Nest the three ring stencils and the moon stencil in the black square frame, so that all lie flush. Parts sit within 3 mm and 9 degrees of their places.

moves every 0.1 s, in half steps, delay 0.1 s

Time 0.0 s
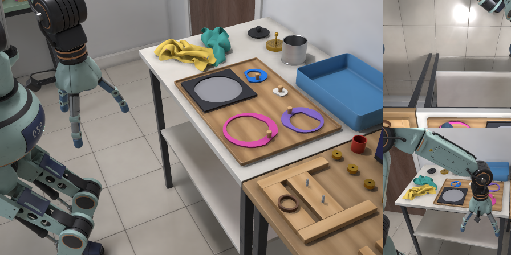C538 R435634438501600500508500600142t500418647i571541647m429541647e381525489

hold
B504500504
B515499513
B530498525
B544498535
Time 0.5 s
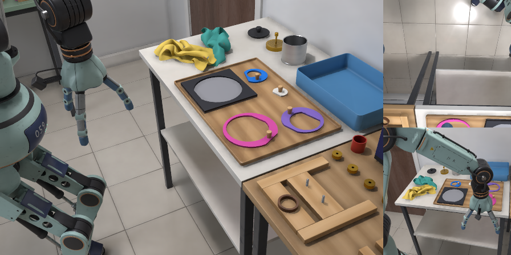C538 R442633440501600500504500600142t500418647i571541647m429541647e388525489

B554498544
B558498548
B558498548
B554498545
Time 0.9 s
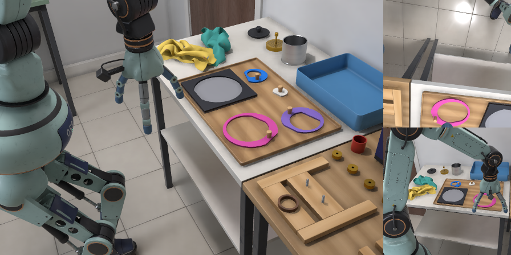C538 R471634449501600500492500600142t500418647i571541647m429541647e407525490

B544498537
B531499526
B516499514
hold
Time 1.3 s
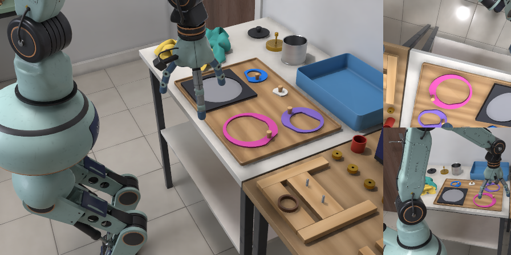C538 R494634459500600500482500598142t500418647i571541647m429541647e428525494

hold
hold
hold
hold
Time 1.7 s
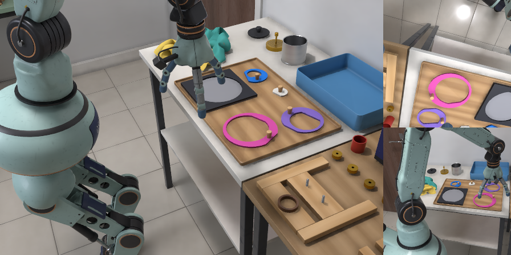C538 R493633459501600500482500598142t500418647i571541647m429541647e429525494

hold
hold
R507506504500498500500t500505500i495497500m505497500
R516516509500494500500t500512500i490494500m510494500
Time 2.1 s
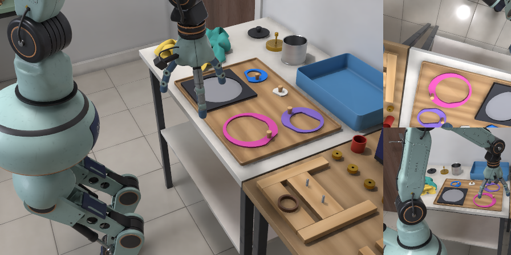C538 R494634459501600500482500598142t500418647i571541647m429541647e429525494

R531528515500488500500i490494500m510494500
R544540520500482500500t500509499i491495499m509495499
R557554528500476500500t500506500i491495500m509495500
R565558530500474500500t500506500i490495500m510495500
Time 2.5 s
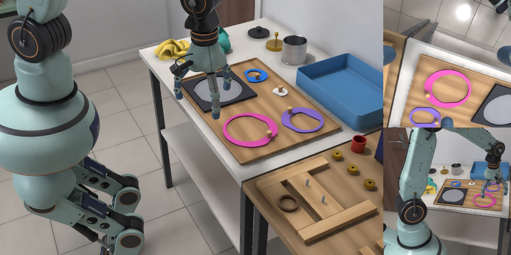C538 R502641462500600500472500596119t500432647i558533647m442533647e436528492

R566562532501474498500t500506500i490494500m510494500
R564562532501474498500t500507500i490494500m510494500
R565560530501472498500t500508500i490494500m510494500
R566560532501472498500t500508500i490494500m510494500
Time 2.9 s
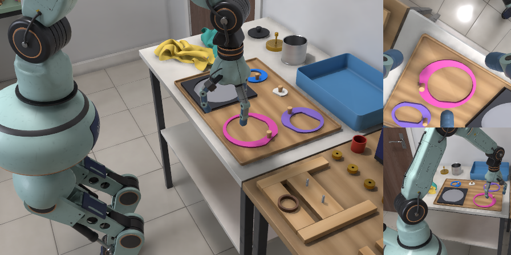C538 R516654470500600500453500588095t500440647i546527647m454527647e450537491

R568560533501474498500t500508500i490494500m510494500
R568558533501474498500t500508500i490494500m510494500
R566556530501474498500t500509500i489494500m511494500
R565554530501474498500t500511500i489494500m511494500
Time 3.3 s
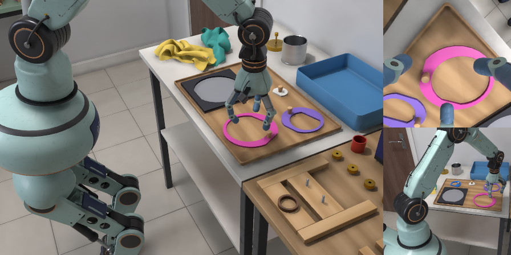C538 R531667477500600500436500577071t500450647i535520647m465520647e463549491

R555546525501476498500t500512500i490494500m510494500
R542536522501482498500t500512500i495497500m505497500
R524526511501490498500t500512500i496498500m504498500
R509518505t500506500
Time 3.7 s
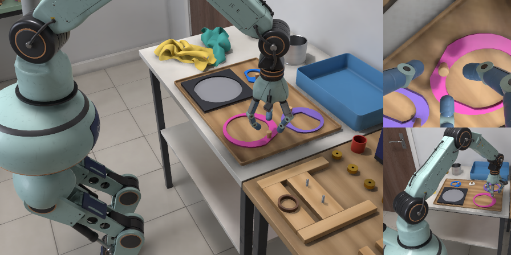C538 R541676482500600500425500566046t500464647i525514647m475514647e473561493

Rt500507497i488493495m512493495
R500502500t500505500i499500500m501500500
Rt500508498i491495496m509495496
Rt500501501i505503502m495503502
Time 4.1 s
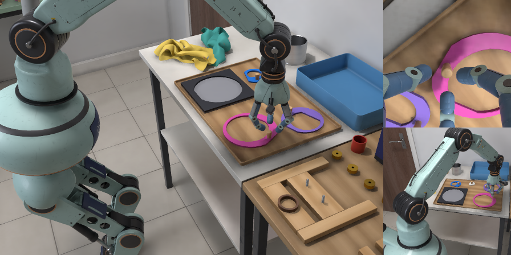C538 R542678482500600500424500565031t500473646i519511645m481511645e474563493

R500502500t500503501i502501502m498501502
R498512499t500502500i498499500m502499500
R496524499t500503501i498498501m502498501
R498526499t500504500i496498500m504498500
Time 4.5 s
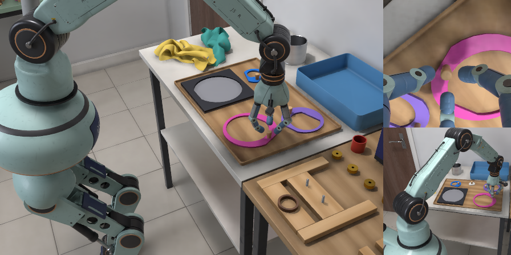C538 R542680482500600500424500565028t500477646i518511646m482511646e474563493

R500522500t500509501i493496501m507496501
R499514502t500511500i496498500m504498500
R500508500t500505500i496497500m504497500
R500504500t500502499i497498499m503498499
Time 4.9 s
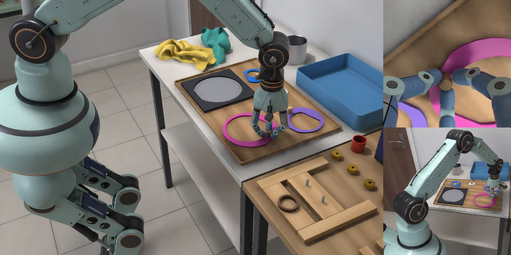C538 R542684482500600500424500565014t500486647i513508647m487508647e476566493

Rt500507496i489493494m511493494
Rt500514492i481489488m519489488
Rt500520488i474486481m526485481
Rt500521487i474486480m527485480
Rt500521487i473485479m527485479
Rt500521487m528485478
Rt500522487i472485479m528484478
Ri472485478m529484477
R500498500t500523486i471484477m530483476
R500488500t500523485i470484476m531483475
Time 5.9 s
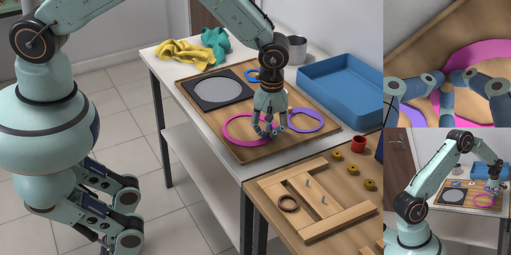C538 R542684482500600500424500565008t500488645i510506645m489506646e476566493

R498474501t500524485i470483475m531483474
R494452507498506501500t500524484i469483474m532482473
R488438515499516502500i469483473m532482472
R472448536500536500500t500525483i468482472m533481471
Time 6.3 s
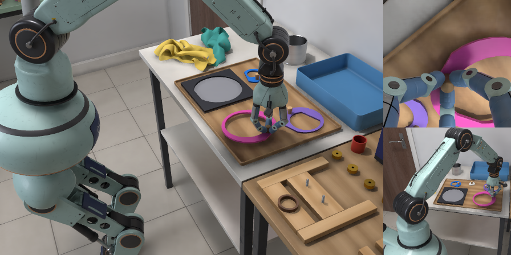C538 R541677483500600500427500568008t500488645i510506645m489506646e472560494

R456468555500554500500
R448484563500562500500t500526483i466481470m534480469
R448494563499562502500
R448498563501562502500
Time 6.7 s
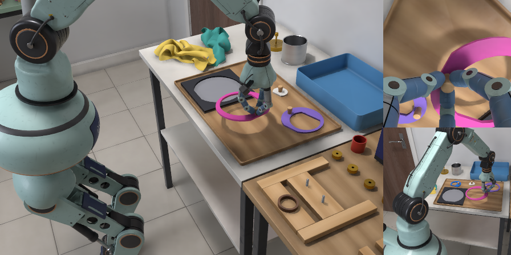C538 R532671493501600500454501589008t500489645i510506645m489506646e467552499

R450500563502564501500
R447500565500566500500
R448500563499564502500
R448498563501564502500
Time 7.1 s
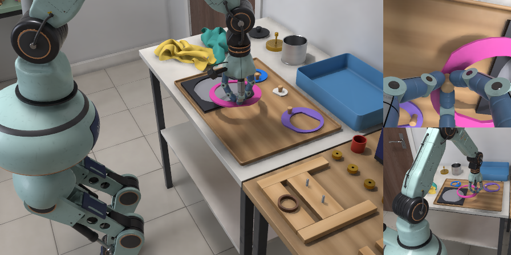C538 R521671507501600500500500600008t500489645i510506645m489506646e461546505

R448498563500562500500
R448500563500564500500
R448500563502564501500
R448500563502564501500
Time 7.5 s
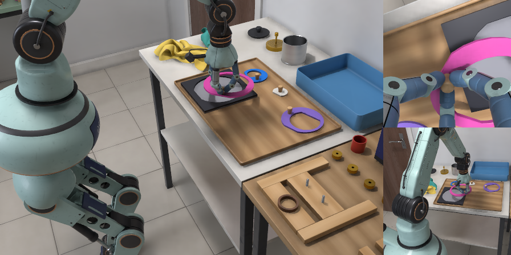C538 R509671521501600499546500589008t500489645i510506645m489506646e455541511

R449502561500562500500
R452508557500558500500
R457512551502552501500
R469524539502540501500
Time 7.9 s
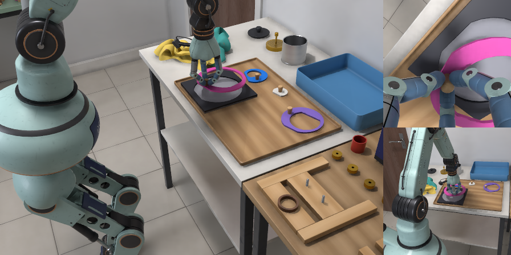C538 R498671534501600499581500559008t500489645i510506645m489506646e451538517

R479534525500526500500
R491530512500512500500
R497520503i466482470
R501510498
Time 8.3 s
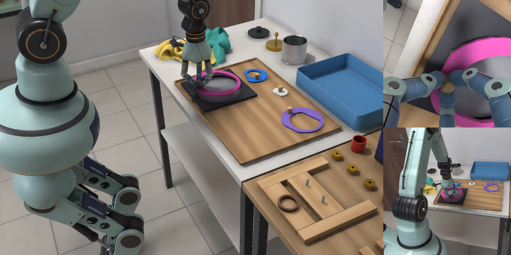C538 R493677540501600499592500540008t500489645i510506645m489506646e452541521

hold
hold
hold
R502506501503502497500
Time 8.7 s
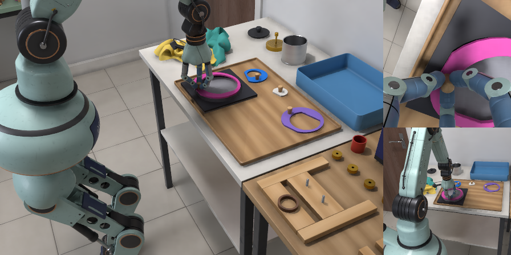C538 R493679540500600500592500540008t500489645i510506645m489506646e453542521

R502514499503504495500
R501512498501502496500
R500508500
R500508500
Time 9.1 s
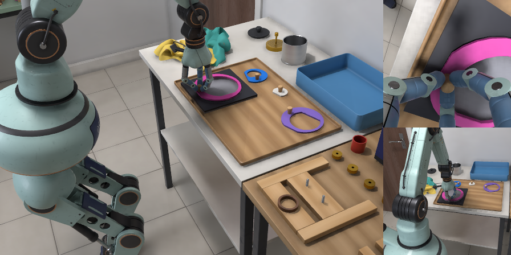C538 R493681540503600501592497539008t500489645i510506645m489506646e454542521

R502510501
R502512501501500498500
R500512500501500496500
hold
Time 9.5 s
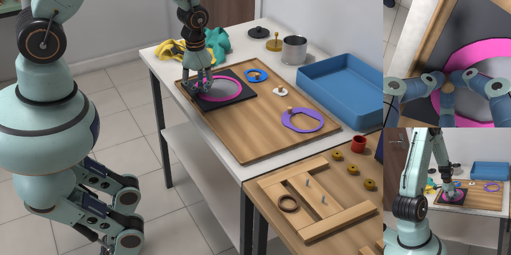C538 R494684540504600501592495539008t500489645i510506645m489506645e456544522

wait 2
Rt500514493i480490488m520489487
R500500500t500501500i499500500m501500500
Rt500498500i502501500m498501500
Rt500496500i503502500m497502500
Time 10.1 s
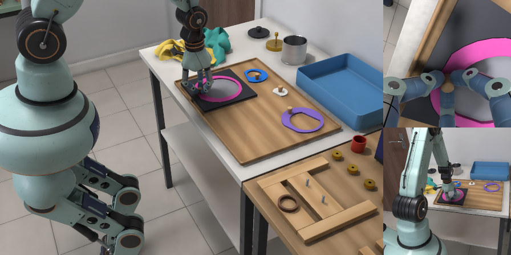C538 R494683540505600502592495539010t500487646i511506646m488507646e455544522

R500500500t500489500i510506500m491505500
R500494500t500486500i512507500m489506500
R500476500t500491501i509505500m491505500
R505456497m496502501
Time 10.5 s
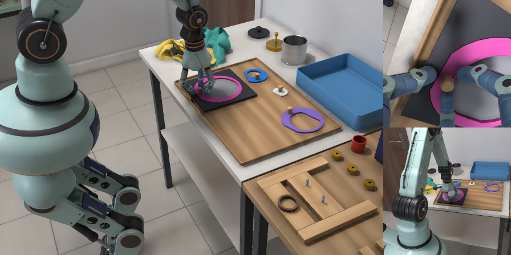C538 R494681540505600501592495539035t500474646i522513646m478513646e454542521

R535450485i501501501
R568458469
R588476459499500502500
R594490457
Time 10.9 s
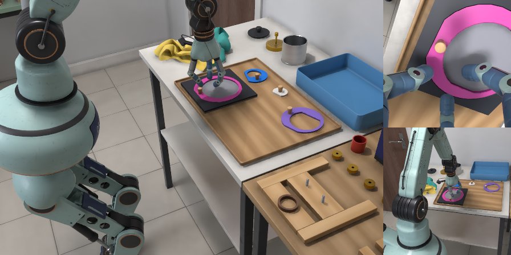C538 R504673535505600502592495539037t500474646i523514647m477513647e452540518

R596498457499500502500
R597500456
R597502456498500501500
R597502456
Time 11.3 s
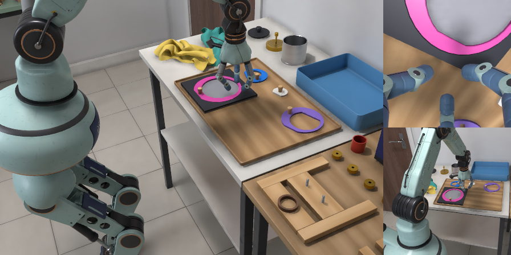C538 R527672525502600501592498539037t500474646i523514647m477513647e464550513

R597500456
R595500455500500500500
R592504456
R590510458500500500500
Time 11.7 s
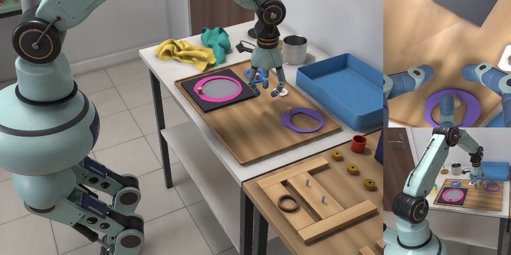C538 R546672516501600501592499539037t500474646i523514647m477513647e472560510

R573520466
R552530477498500499500
R528528489
R509522498
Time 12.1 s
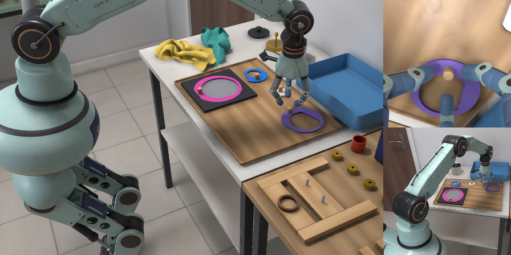C538 R560678510500600500592500539037t500474646i523514647m477513647e482578506

R502512501
hold
hold
hold
R501508498t500502499i496498498m504498498
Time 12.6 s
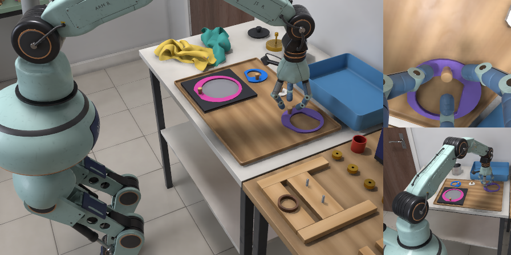C538 R561679510501600500592499539037t500474646i523514647m477513647e482579506

R503516497t500509497i488493495m512493495
R503520497t500504500i496497500m505497500
R502520499t500508501i494496501m507496501
R500514500t500508502i494497502m505497502
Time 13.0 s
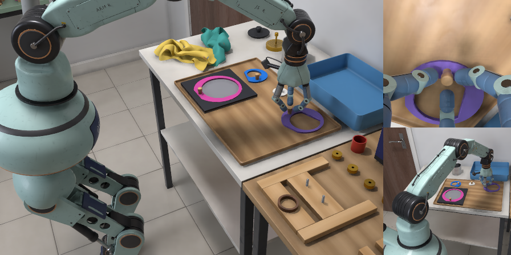C538 R561683509501600500592500539022t500480646i517510646m484509646e483582506

R500508500t500508501i497499501m503498501
Ri496498500m504498500
R500502500t500505497i494496496m507496496
Rt500512493i484490490m516491490
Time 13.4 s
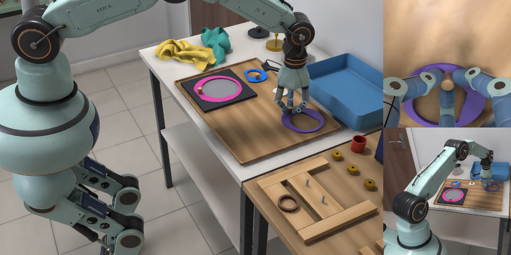C538 R561684509501600500592499539011t500486647i512508647m489507647e484582506

Rt500521486i474484480m525485480
Rt500523485i472483478m527484478
Rt500519488i476485482m524486482
Ri476484482
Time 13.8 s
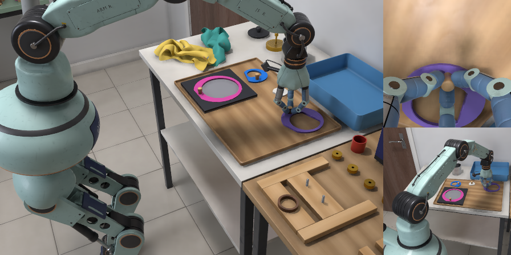C538 R561684509501600500592499539008t500488645i511508645m490506645e484582506

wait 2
R500488500
R499472502
R492450506500496500500
R478436513500488500500
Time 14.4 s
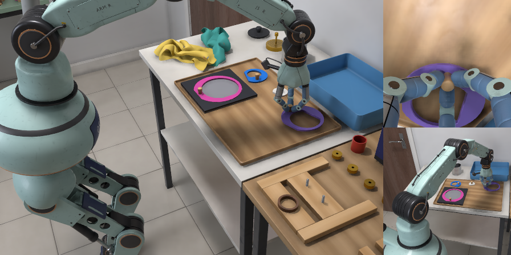C538 R561681509501600500592499539008t500488645i511507645m490505645e483580506

R447446529500468500500
R417468546500450500500t500520488i475483480m525486481
R403486555499444502500
R400494556499442502500t500523485i472481476m528485477
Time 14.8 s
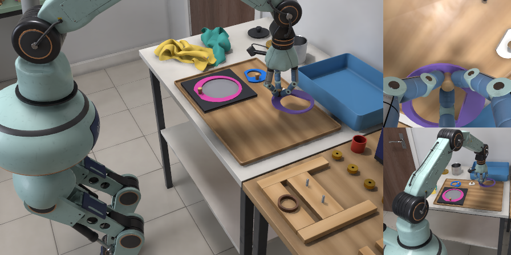C538 R548671517502600500578499563008t500488645i511507645m490505645e472560510

R398498556499440502500t500526483i469479472m531483474
R400500556501440502500t500527482i468479470m532482472
R401500554501440502500
R403500553499442502500t500527481
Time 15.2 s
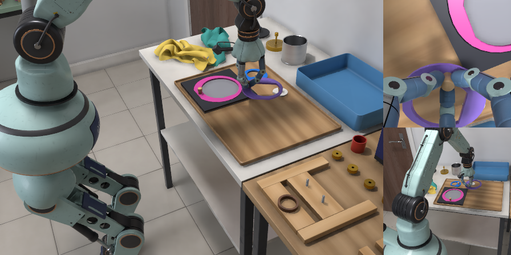C538 R528670527501600500548499588008t500488645i511507645m491505645e464550514

R407502552500446500500
R415506548500450500500
R434512536499460502500t500524484i470480473m528484476
R451516528501470502500t500523485i471480475m527485478
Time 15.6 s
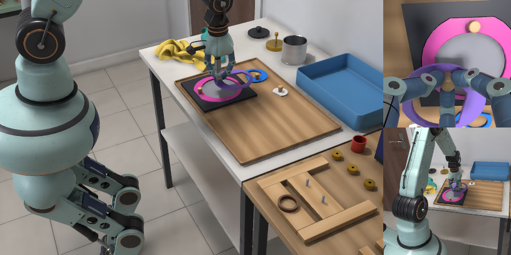C538 R508671538502600500508500600008t500488645i511507645m491505645e455542519

R471518517501484502500t500521487i474481478m524487481
R488516505500494500500t500519489i476483481m522488484
R498510501500498500500
hold
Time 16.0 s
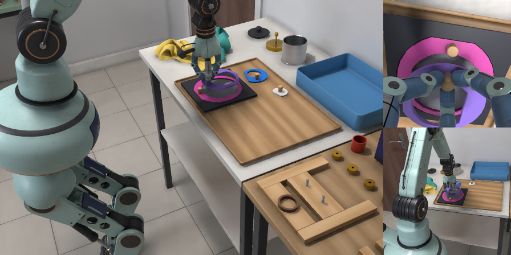C538 R501675542501600500493500600008t500488645i511507645m491506645e454542521

R500500500
hold
R500502500
R499512502499502504500
R499522504498502506500
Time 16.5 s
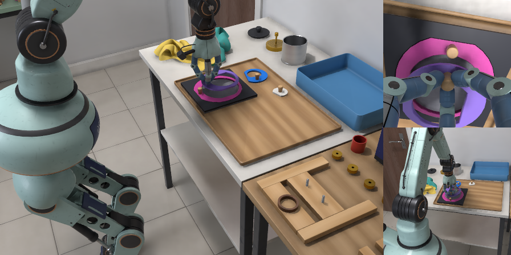C538 R500676542500600500493500600008t500488645i511507645m491505645e455543522

R501528502499502504500
R500526500
R500520500
R500514500
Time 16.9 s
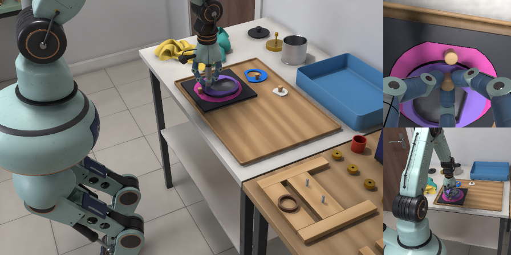C538 R500681543498600500494500600008t500488645i511507645m491505645e458546523

R500512500501500498500i476482480
R500510500501500496500
R500506500501500496500
Rt501521487i475481479m523487483
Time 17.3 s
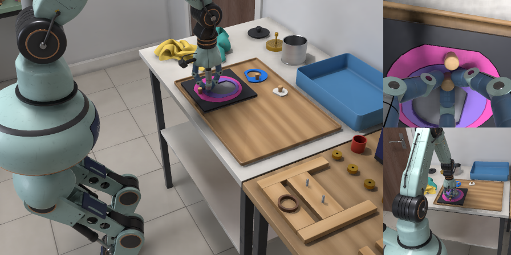C538 R500683543499600500494500600008t500488646i511507645m491505645e459548523

Rt501524484i472480475m526486479
Rt501526482i469479471m529484475
Rt501521487i474482479m524487482
Rt500507496i490493494m509495495
R500502500t500499500i501500500m499500500
Rt500497500i503501500m497502500
R500502500t500495500i504502500m496503500
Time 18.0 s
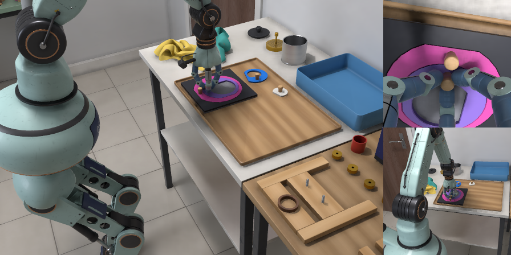C538 R500683543500600500495500600011t500486646i513507646m490506645e459547523

R500500500t500488500i511506500m488507500
R500494500t500488501i511506501m488507501
R500474500t500493501i507504501m491505501
R506454502500496500500m496502501
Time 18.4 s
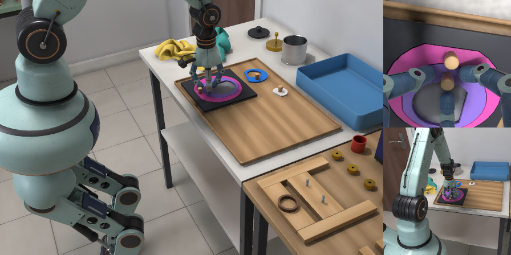C538 R500682543500600500494500600034t500474646i522513646m479512646e459547523

R534450513500474500500
R565458528500450500500
R582476534500440500500
R588492534500436500500
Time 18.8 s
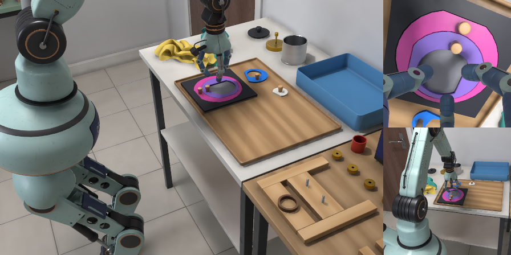C538 R512672548500600500464500593037t500474647i523513646m477513646e458547523

R588500534500434500500
R588502534500434500500
R586504533501436498500
R580510532502440499500
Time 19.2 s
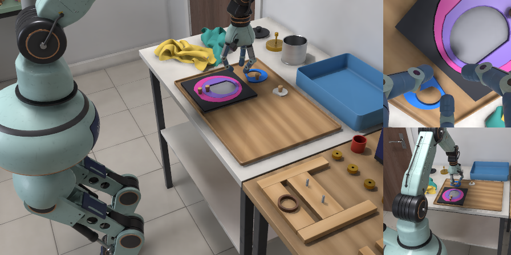C538 R529672554499600500428500570037t500474647i523513646m477513646e465555527

R567520528502450499500
R551528520501462498500
R528528512501478498500
R510524503
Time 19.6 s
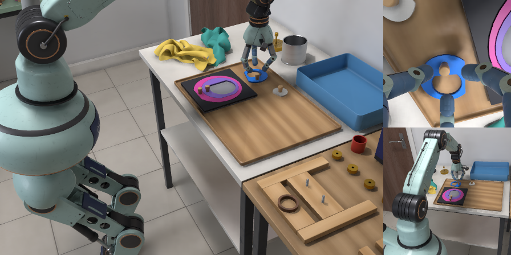C538 R542677560499600500409499541037t500474647i523513646m477513646e474571531

R500514500
hold
R500500500501500498500
hold
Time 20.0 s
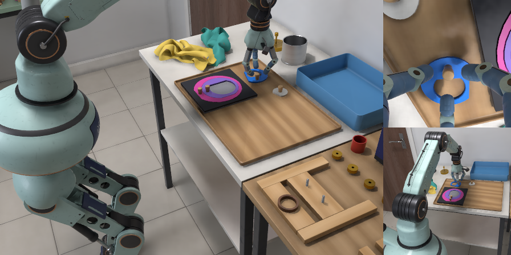C538 R542679560500600500409500540037t500474647i523513646m477513646e474572531

hold
R498508499t500503500i497498500m503499500
R496516499t500506498i493496498m507496498
R498520499t500505500i497498500m503498500
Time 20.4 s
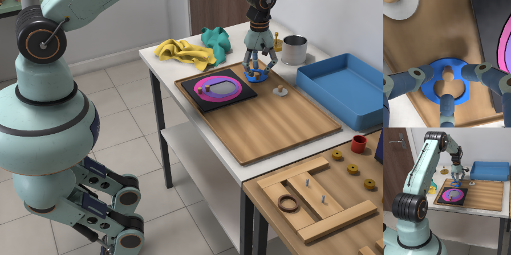C538 R542681560501600501408500540032t500476646i521512646m479512646e474572531

R500520500t500510500i492496500m507495500
R500514500t500510501i492495501m508495501
R500508500t500502499i497499499m503499499
Rt500512494i484491491m516491491
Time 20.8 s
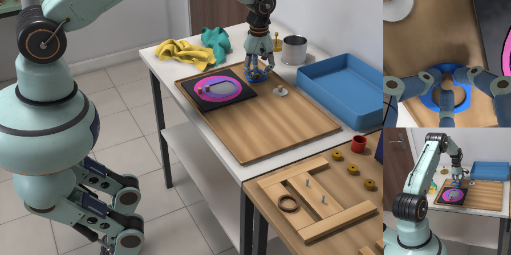C538 R542684560501600501408500540015t500486647i514508647m486508646e475574531

Rt500521488i474485482m526485482
Rt500517492i479488488m520488488
Rt500518490i478487485m522488486
Rt500520488i475486482m524487483
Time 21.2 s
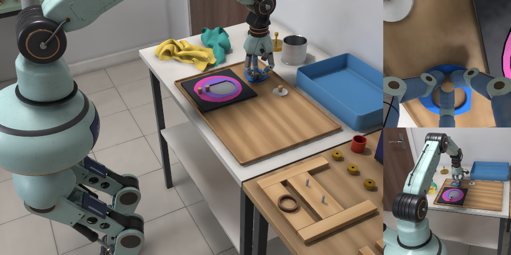C538 R542684560501600501408500540009t500488645i511506645m489506645e475574531

Ri475485481m525486482
Rt500521487i474485480m525486481
hold
Rt500522487i473484479m526485480
R500498500t500523486i472484478m527485479
R500490500t500523485i471483477m528484478
R498476499i471483476m528484477
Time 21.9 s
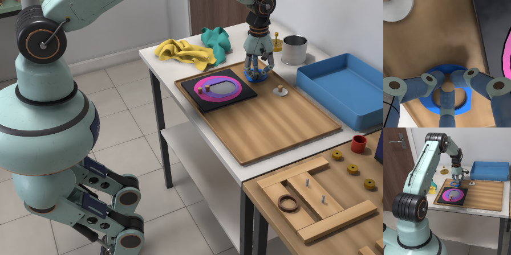C538 R542683560501600501408500540008t500489645i511507645m490506645e475574531

R494454498500506500500t500524484i470482475m529484476
R487438494500516500500m529483476
R468448487499534502500t500525484i469482474m530483475
R451470481499550502500t500525483i469482473m530483474
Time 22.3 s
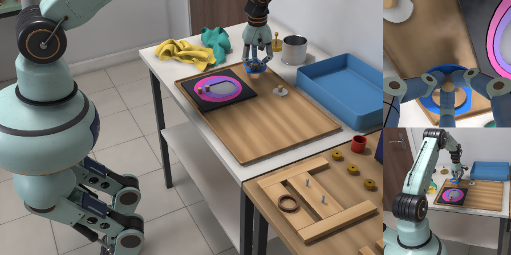C538 R538673558501600501415500552008t500489645i511507645m490506644e471564529

R444484479500560500500t500527482i467481471m532482472
R442490476500560500500
R442496476499560502500
R442498476499560502500
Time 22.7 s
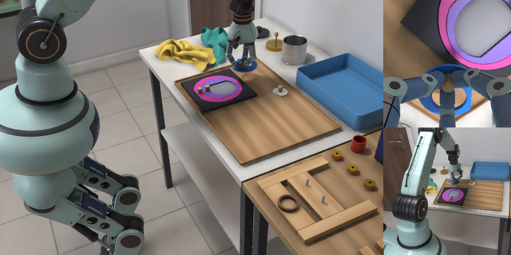C538 R526670553501600501446500584008t500489645i511507645m490506644e464554526

R442500478499560502500
R442502478499560502500
R446506479499556502500
R451508481500550500500
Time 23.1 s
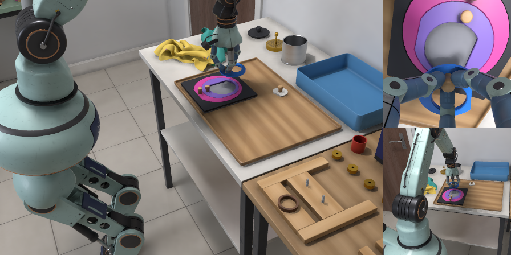C538 R515671549501600501483500599008t500489645i511507645m490506644e459548524

R461512483500542500500
R468514487500532500500
R481516493499520502500
R490516497499510502500
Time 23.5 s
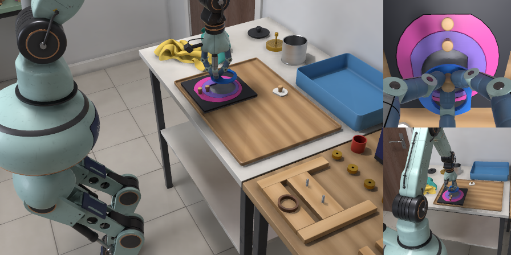C538 R507674546501600501511499599008t500489645i511507645m490506644e456544523

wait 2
R500500500
hold
R500502500
R501512498
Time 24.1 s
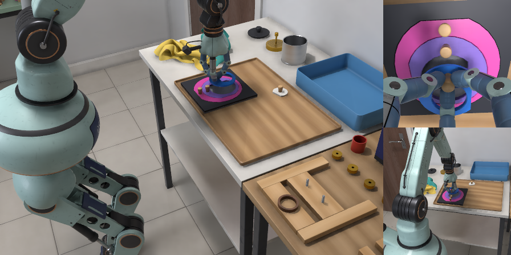C538 R506675545500600500514500599008t500489645i511507645m490506644e457545523

R501524498498500501500
R501526498
R500524500
R500520500
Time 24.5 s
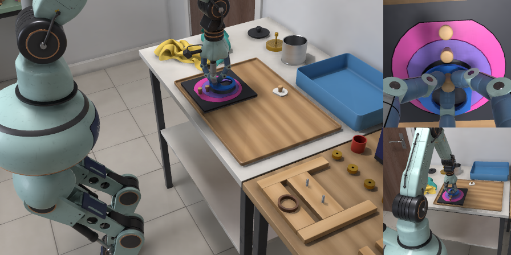C538 R506679545500600499514501599008t500489645i511507645m490506644e459548524

R500516500
R500512500501500498500
R498510499
R500506500501500498500
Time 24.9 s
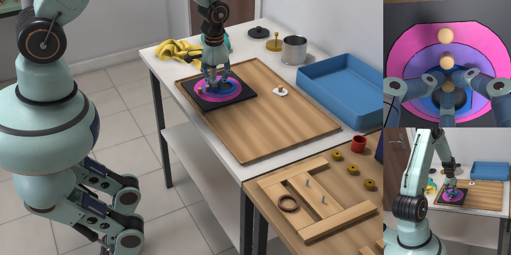C538 R506683545500600499514501599008t500489645i511507645m490506644e461550525

R500504500
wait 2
Rt500514492i481489487m518490488
R500502500t500501500i499500500m501500500
Rt500498500i502501500m498501500
R500502500t500496500i503502500m497502500
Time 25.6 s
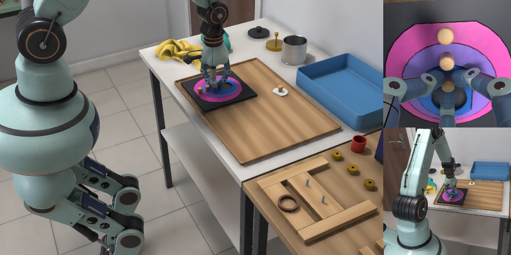C538 R506683545501600500514500599010t500488646i512508645m489507645e461550525

Rt500489500i509505500m491505500
R500496500t500486501i511506501m488506501
R500474500t500490501i508504501m491505501
R506454500
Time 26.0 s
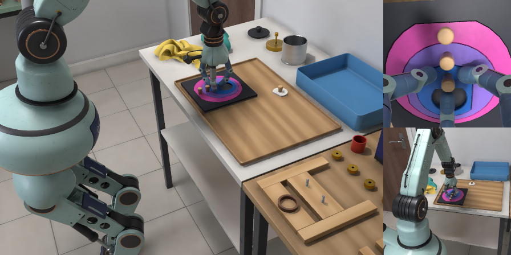C538 R506683545501600500514500599032t500476646i521512646m480512645e461550525

R540450496m499501501
R577456490
R601474488
R609492488
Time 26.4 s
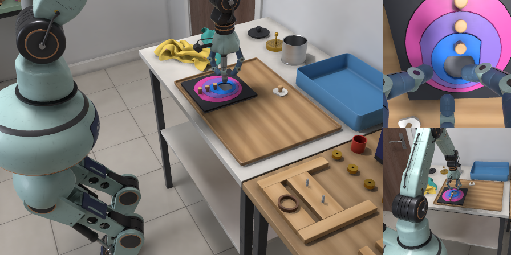C538 R518672544501600500514500599037t500474646i523513646m477514646e460548522

R611500488
R611502486
R609504488
R603510488502500499500
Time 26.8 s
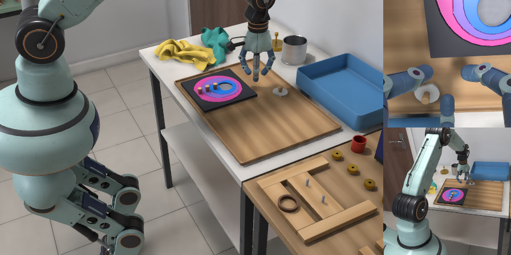C538 R545672541500600499514500599037t500474646i523513646m477513647e473565521

R584520489
R560528491
R532528496
R511522499
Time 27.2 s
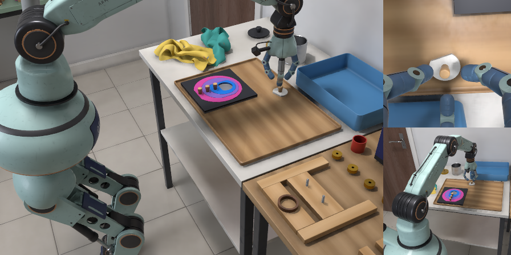C538 R558677539500600500514500599037t500474646i523513646m477513647e480578520

R502512501
hold
hold
hold
R500510500t500503499i497498499m504498499
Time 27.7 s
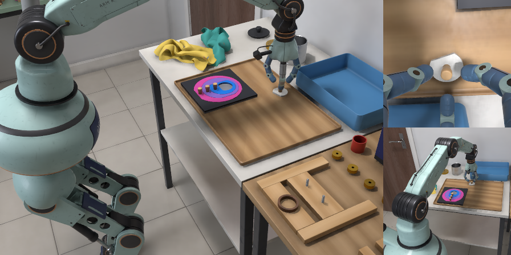C538 R559679540501600501514499599037t500474646i523513646m477513647e481581520

R500518500t500510496i488493495m513492494
R502522501498500501500t500504500i497498500m504497500
R502520501t500507501i494497501m506496501
R500516500500500500500t500507502i495497503m505497503
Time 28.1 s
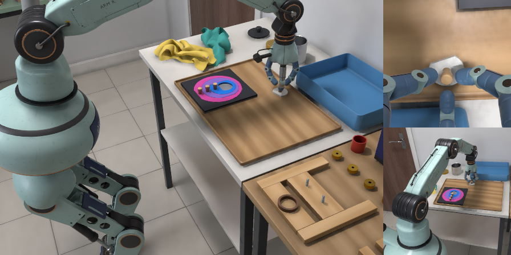C538 R559682540500600500514500599021t500480644i516509644m485509644e482583521

R500508500t500504500i497498500m502499500
Rt500510496i487492493m514492493
Rt500519489i476486483m525486482
Rt500520489i475486483m525486482
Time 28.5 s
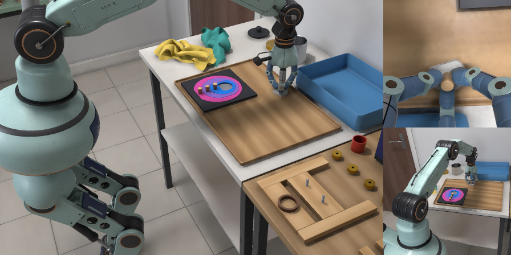C538 R559684540500600500514500599012t500486646i512507645m489506645e482585521

hold
Rt500519489
Rm523487483
Ri477486483
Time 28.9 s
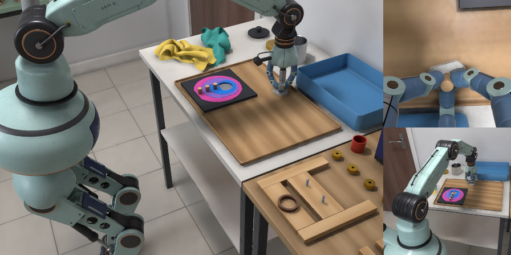C538 R559684540500600500514500599008t500487645i511506645m490505645e482585521

hold
hold
R500488500
R498472499
R489450501500502500500
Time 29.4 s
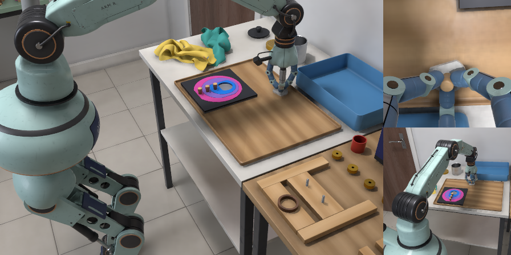C538 R559683540500600500514500599008t500487645i511506645m490505645e482584521

R474436505500504500500
R438446514500510500500
R405468522500518500500t500521488i475485482m525486482
R389486526499520502500
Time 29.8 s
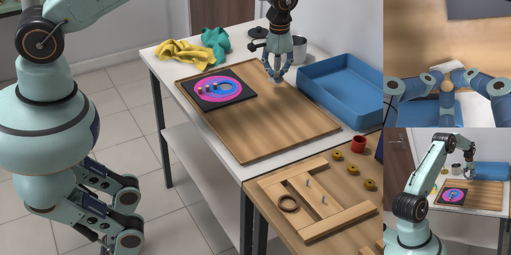C538 R549671542501600500520500598008t500487645i511506645m490505644e473565521

R389496526499520502500t500523485i472483478m528484478
R396502526501520502500t500525483i469481474m530482474
R405506524501518502500t500527482i468481472m532481472
R421512516499514502500
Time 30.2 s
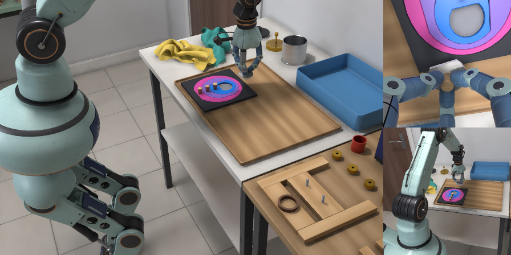C538 R526671547501600500534499594008t500488645i511506645m490505645e463551523

R443518514500510500500t500524484i471482475m529483475
R467520508t500522486i473484479m526485479
R487516503499502502500t500519489i477486483m523487483
R496510501
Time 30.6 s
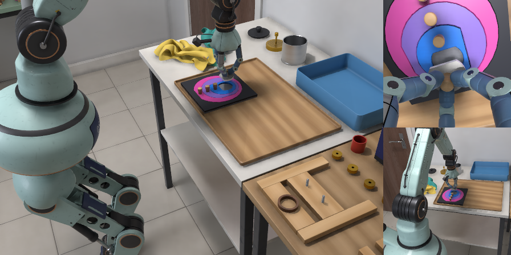C538 R515674549501600500540499592008t500488645i511506645m490505645e460549524

hold
hold
hold
R500512500499502502500
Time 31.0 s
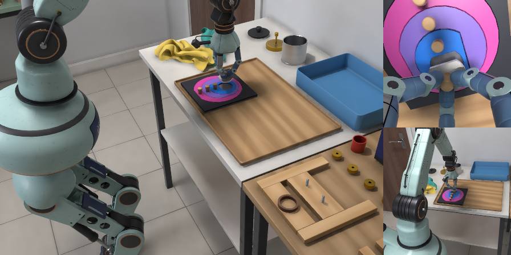C538 R515675549501600500540500592008t500487645i511506645m490505645e461550525

R502524501497504503500
R502528501
R500524500
R500518500
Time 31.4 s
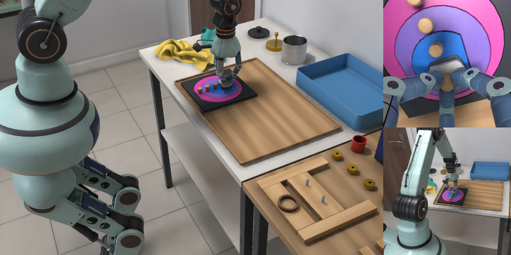C538 R515680549499600499542502591008t500487645i511506645m490505645e463553526

R500514500
R500514500
R500512500
R500506500
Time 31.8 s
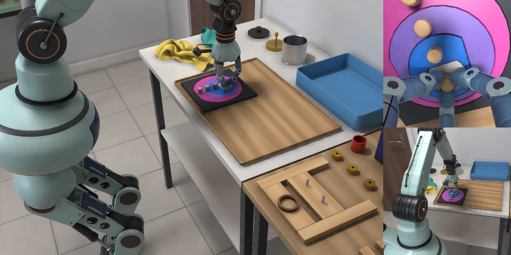C538 R515683549499600499542502591008t500487645i511506645m490505645e464555527

Rt500521487i476485482m525486481
Rt500523485i473483478m528484477
Rt500526482i470481474m530483473
Rt500521487i475484481m525485480
R500502500t500507497i491494495m509495495
R500500500t500499500i501500500m499501500
Rt500497500i503502500m497502500
R500500500t500495500i504502500m496502500
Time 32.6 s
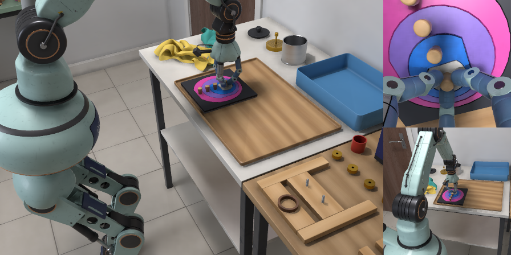C538 R515683549499600499542502591012t500485645i513507645m489506645e465555527

Rt500488500i510506500m488507500
R500494500t500489501i510506501m489507501
R500476500t500493501i507504501m492505501
R500458500t500494501i506504501m493504501
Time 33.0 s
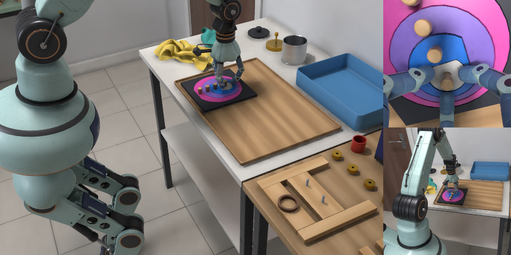C538 R515681549499600499542501591035t500474646i522513646m478513646e464553526

R496436499t500489501i510506501m489506501
R490422499t500494500i506503500m494503500
R475416500t500486500i513508500m487508500
R465422499t500489500i510506500
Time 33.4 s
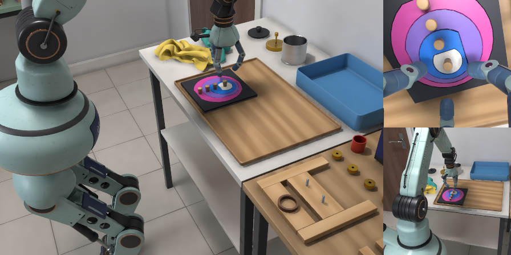C538 R512665549500600499542501591055t500464647i531518647m469518646e455544523

R466440497
R472462497
R484484498
hold
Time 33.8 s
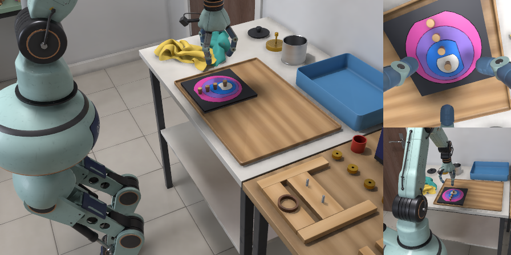C538 R506656548500600499542501591073t500455647i538522647m462522646e448538521

hold
hold
hold
hold
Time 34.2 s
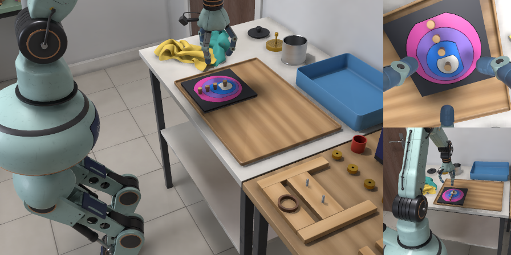C538 R506656548499600499542501591073t500455647i539522647m461522646e448537521

hold
hold
hold
hold
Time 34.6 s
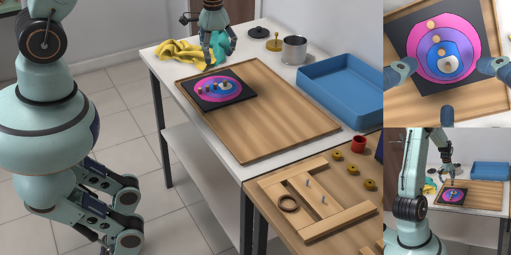C538 R506656548499600499542502591073t500455647i539522647m461522646e448537521

hold
hold
hold
hold
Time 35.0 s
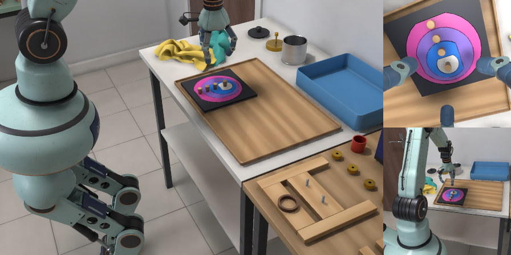C538 R506656548499600499542502591073t500455647i539522647m461522646e448537521

done
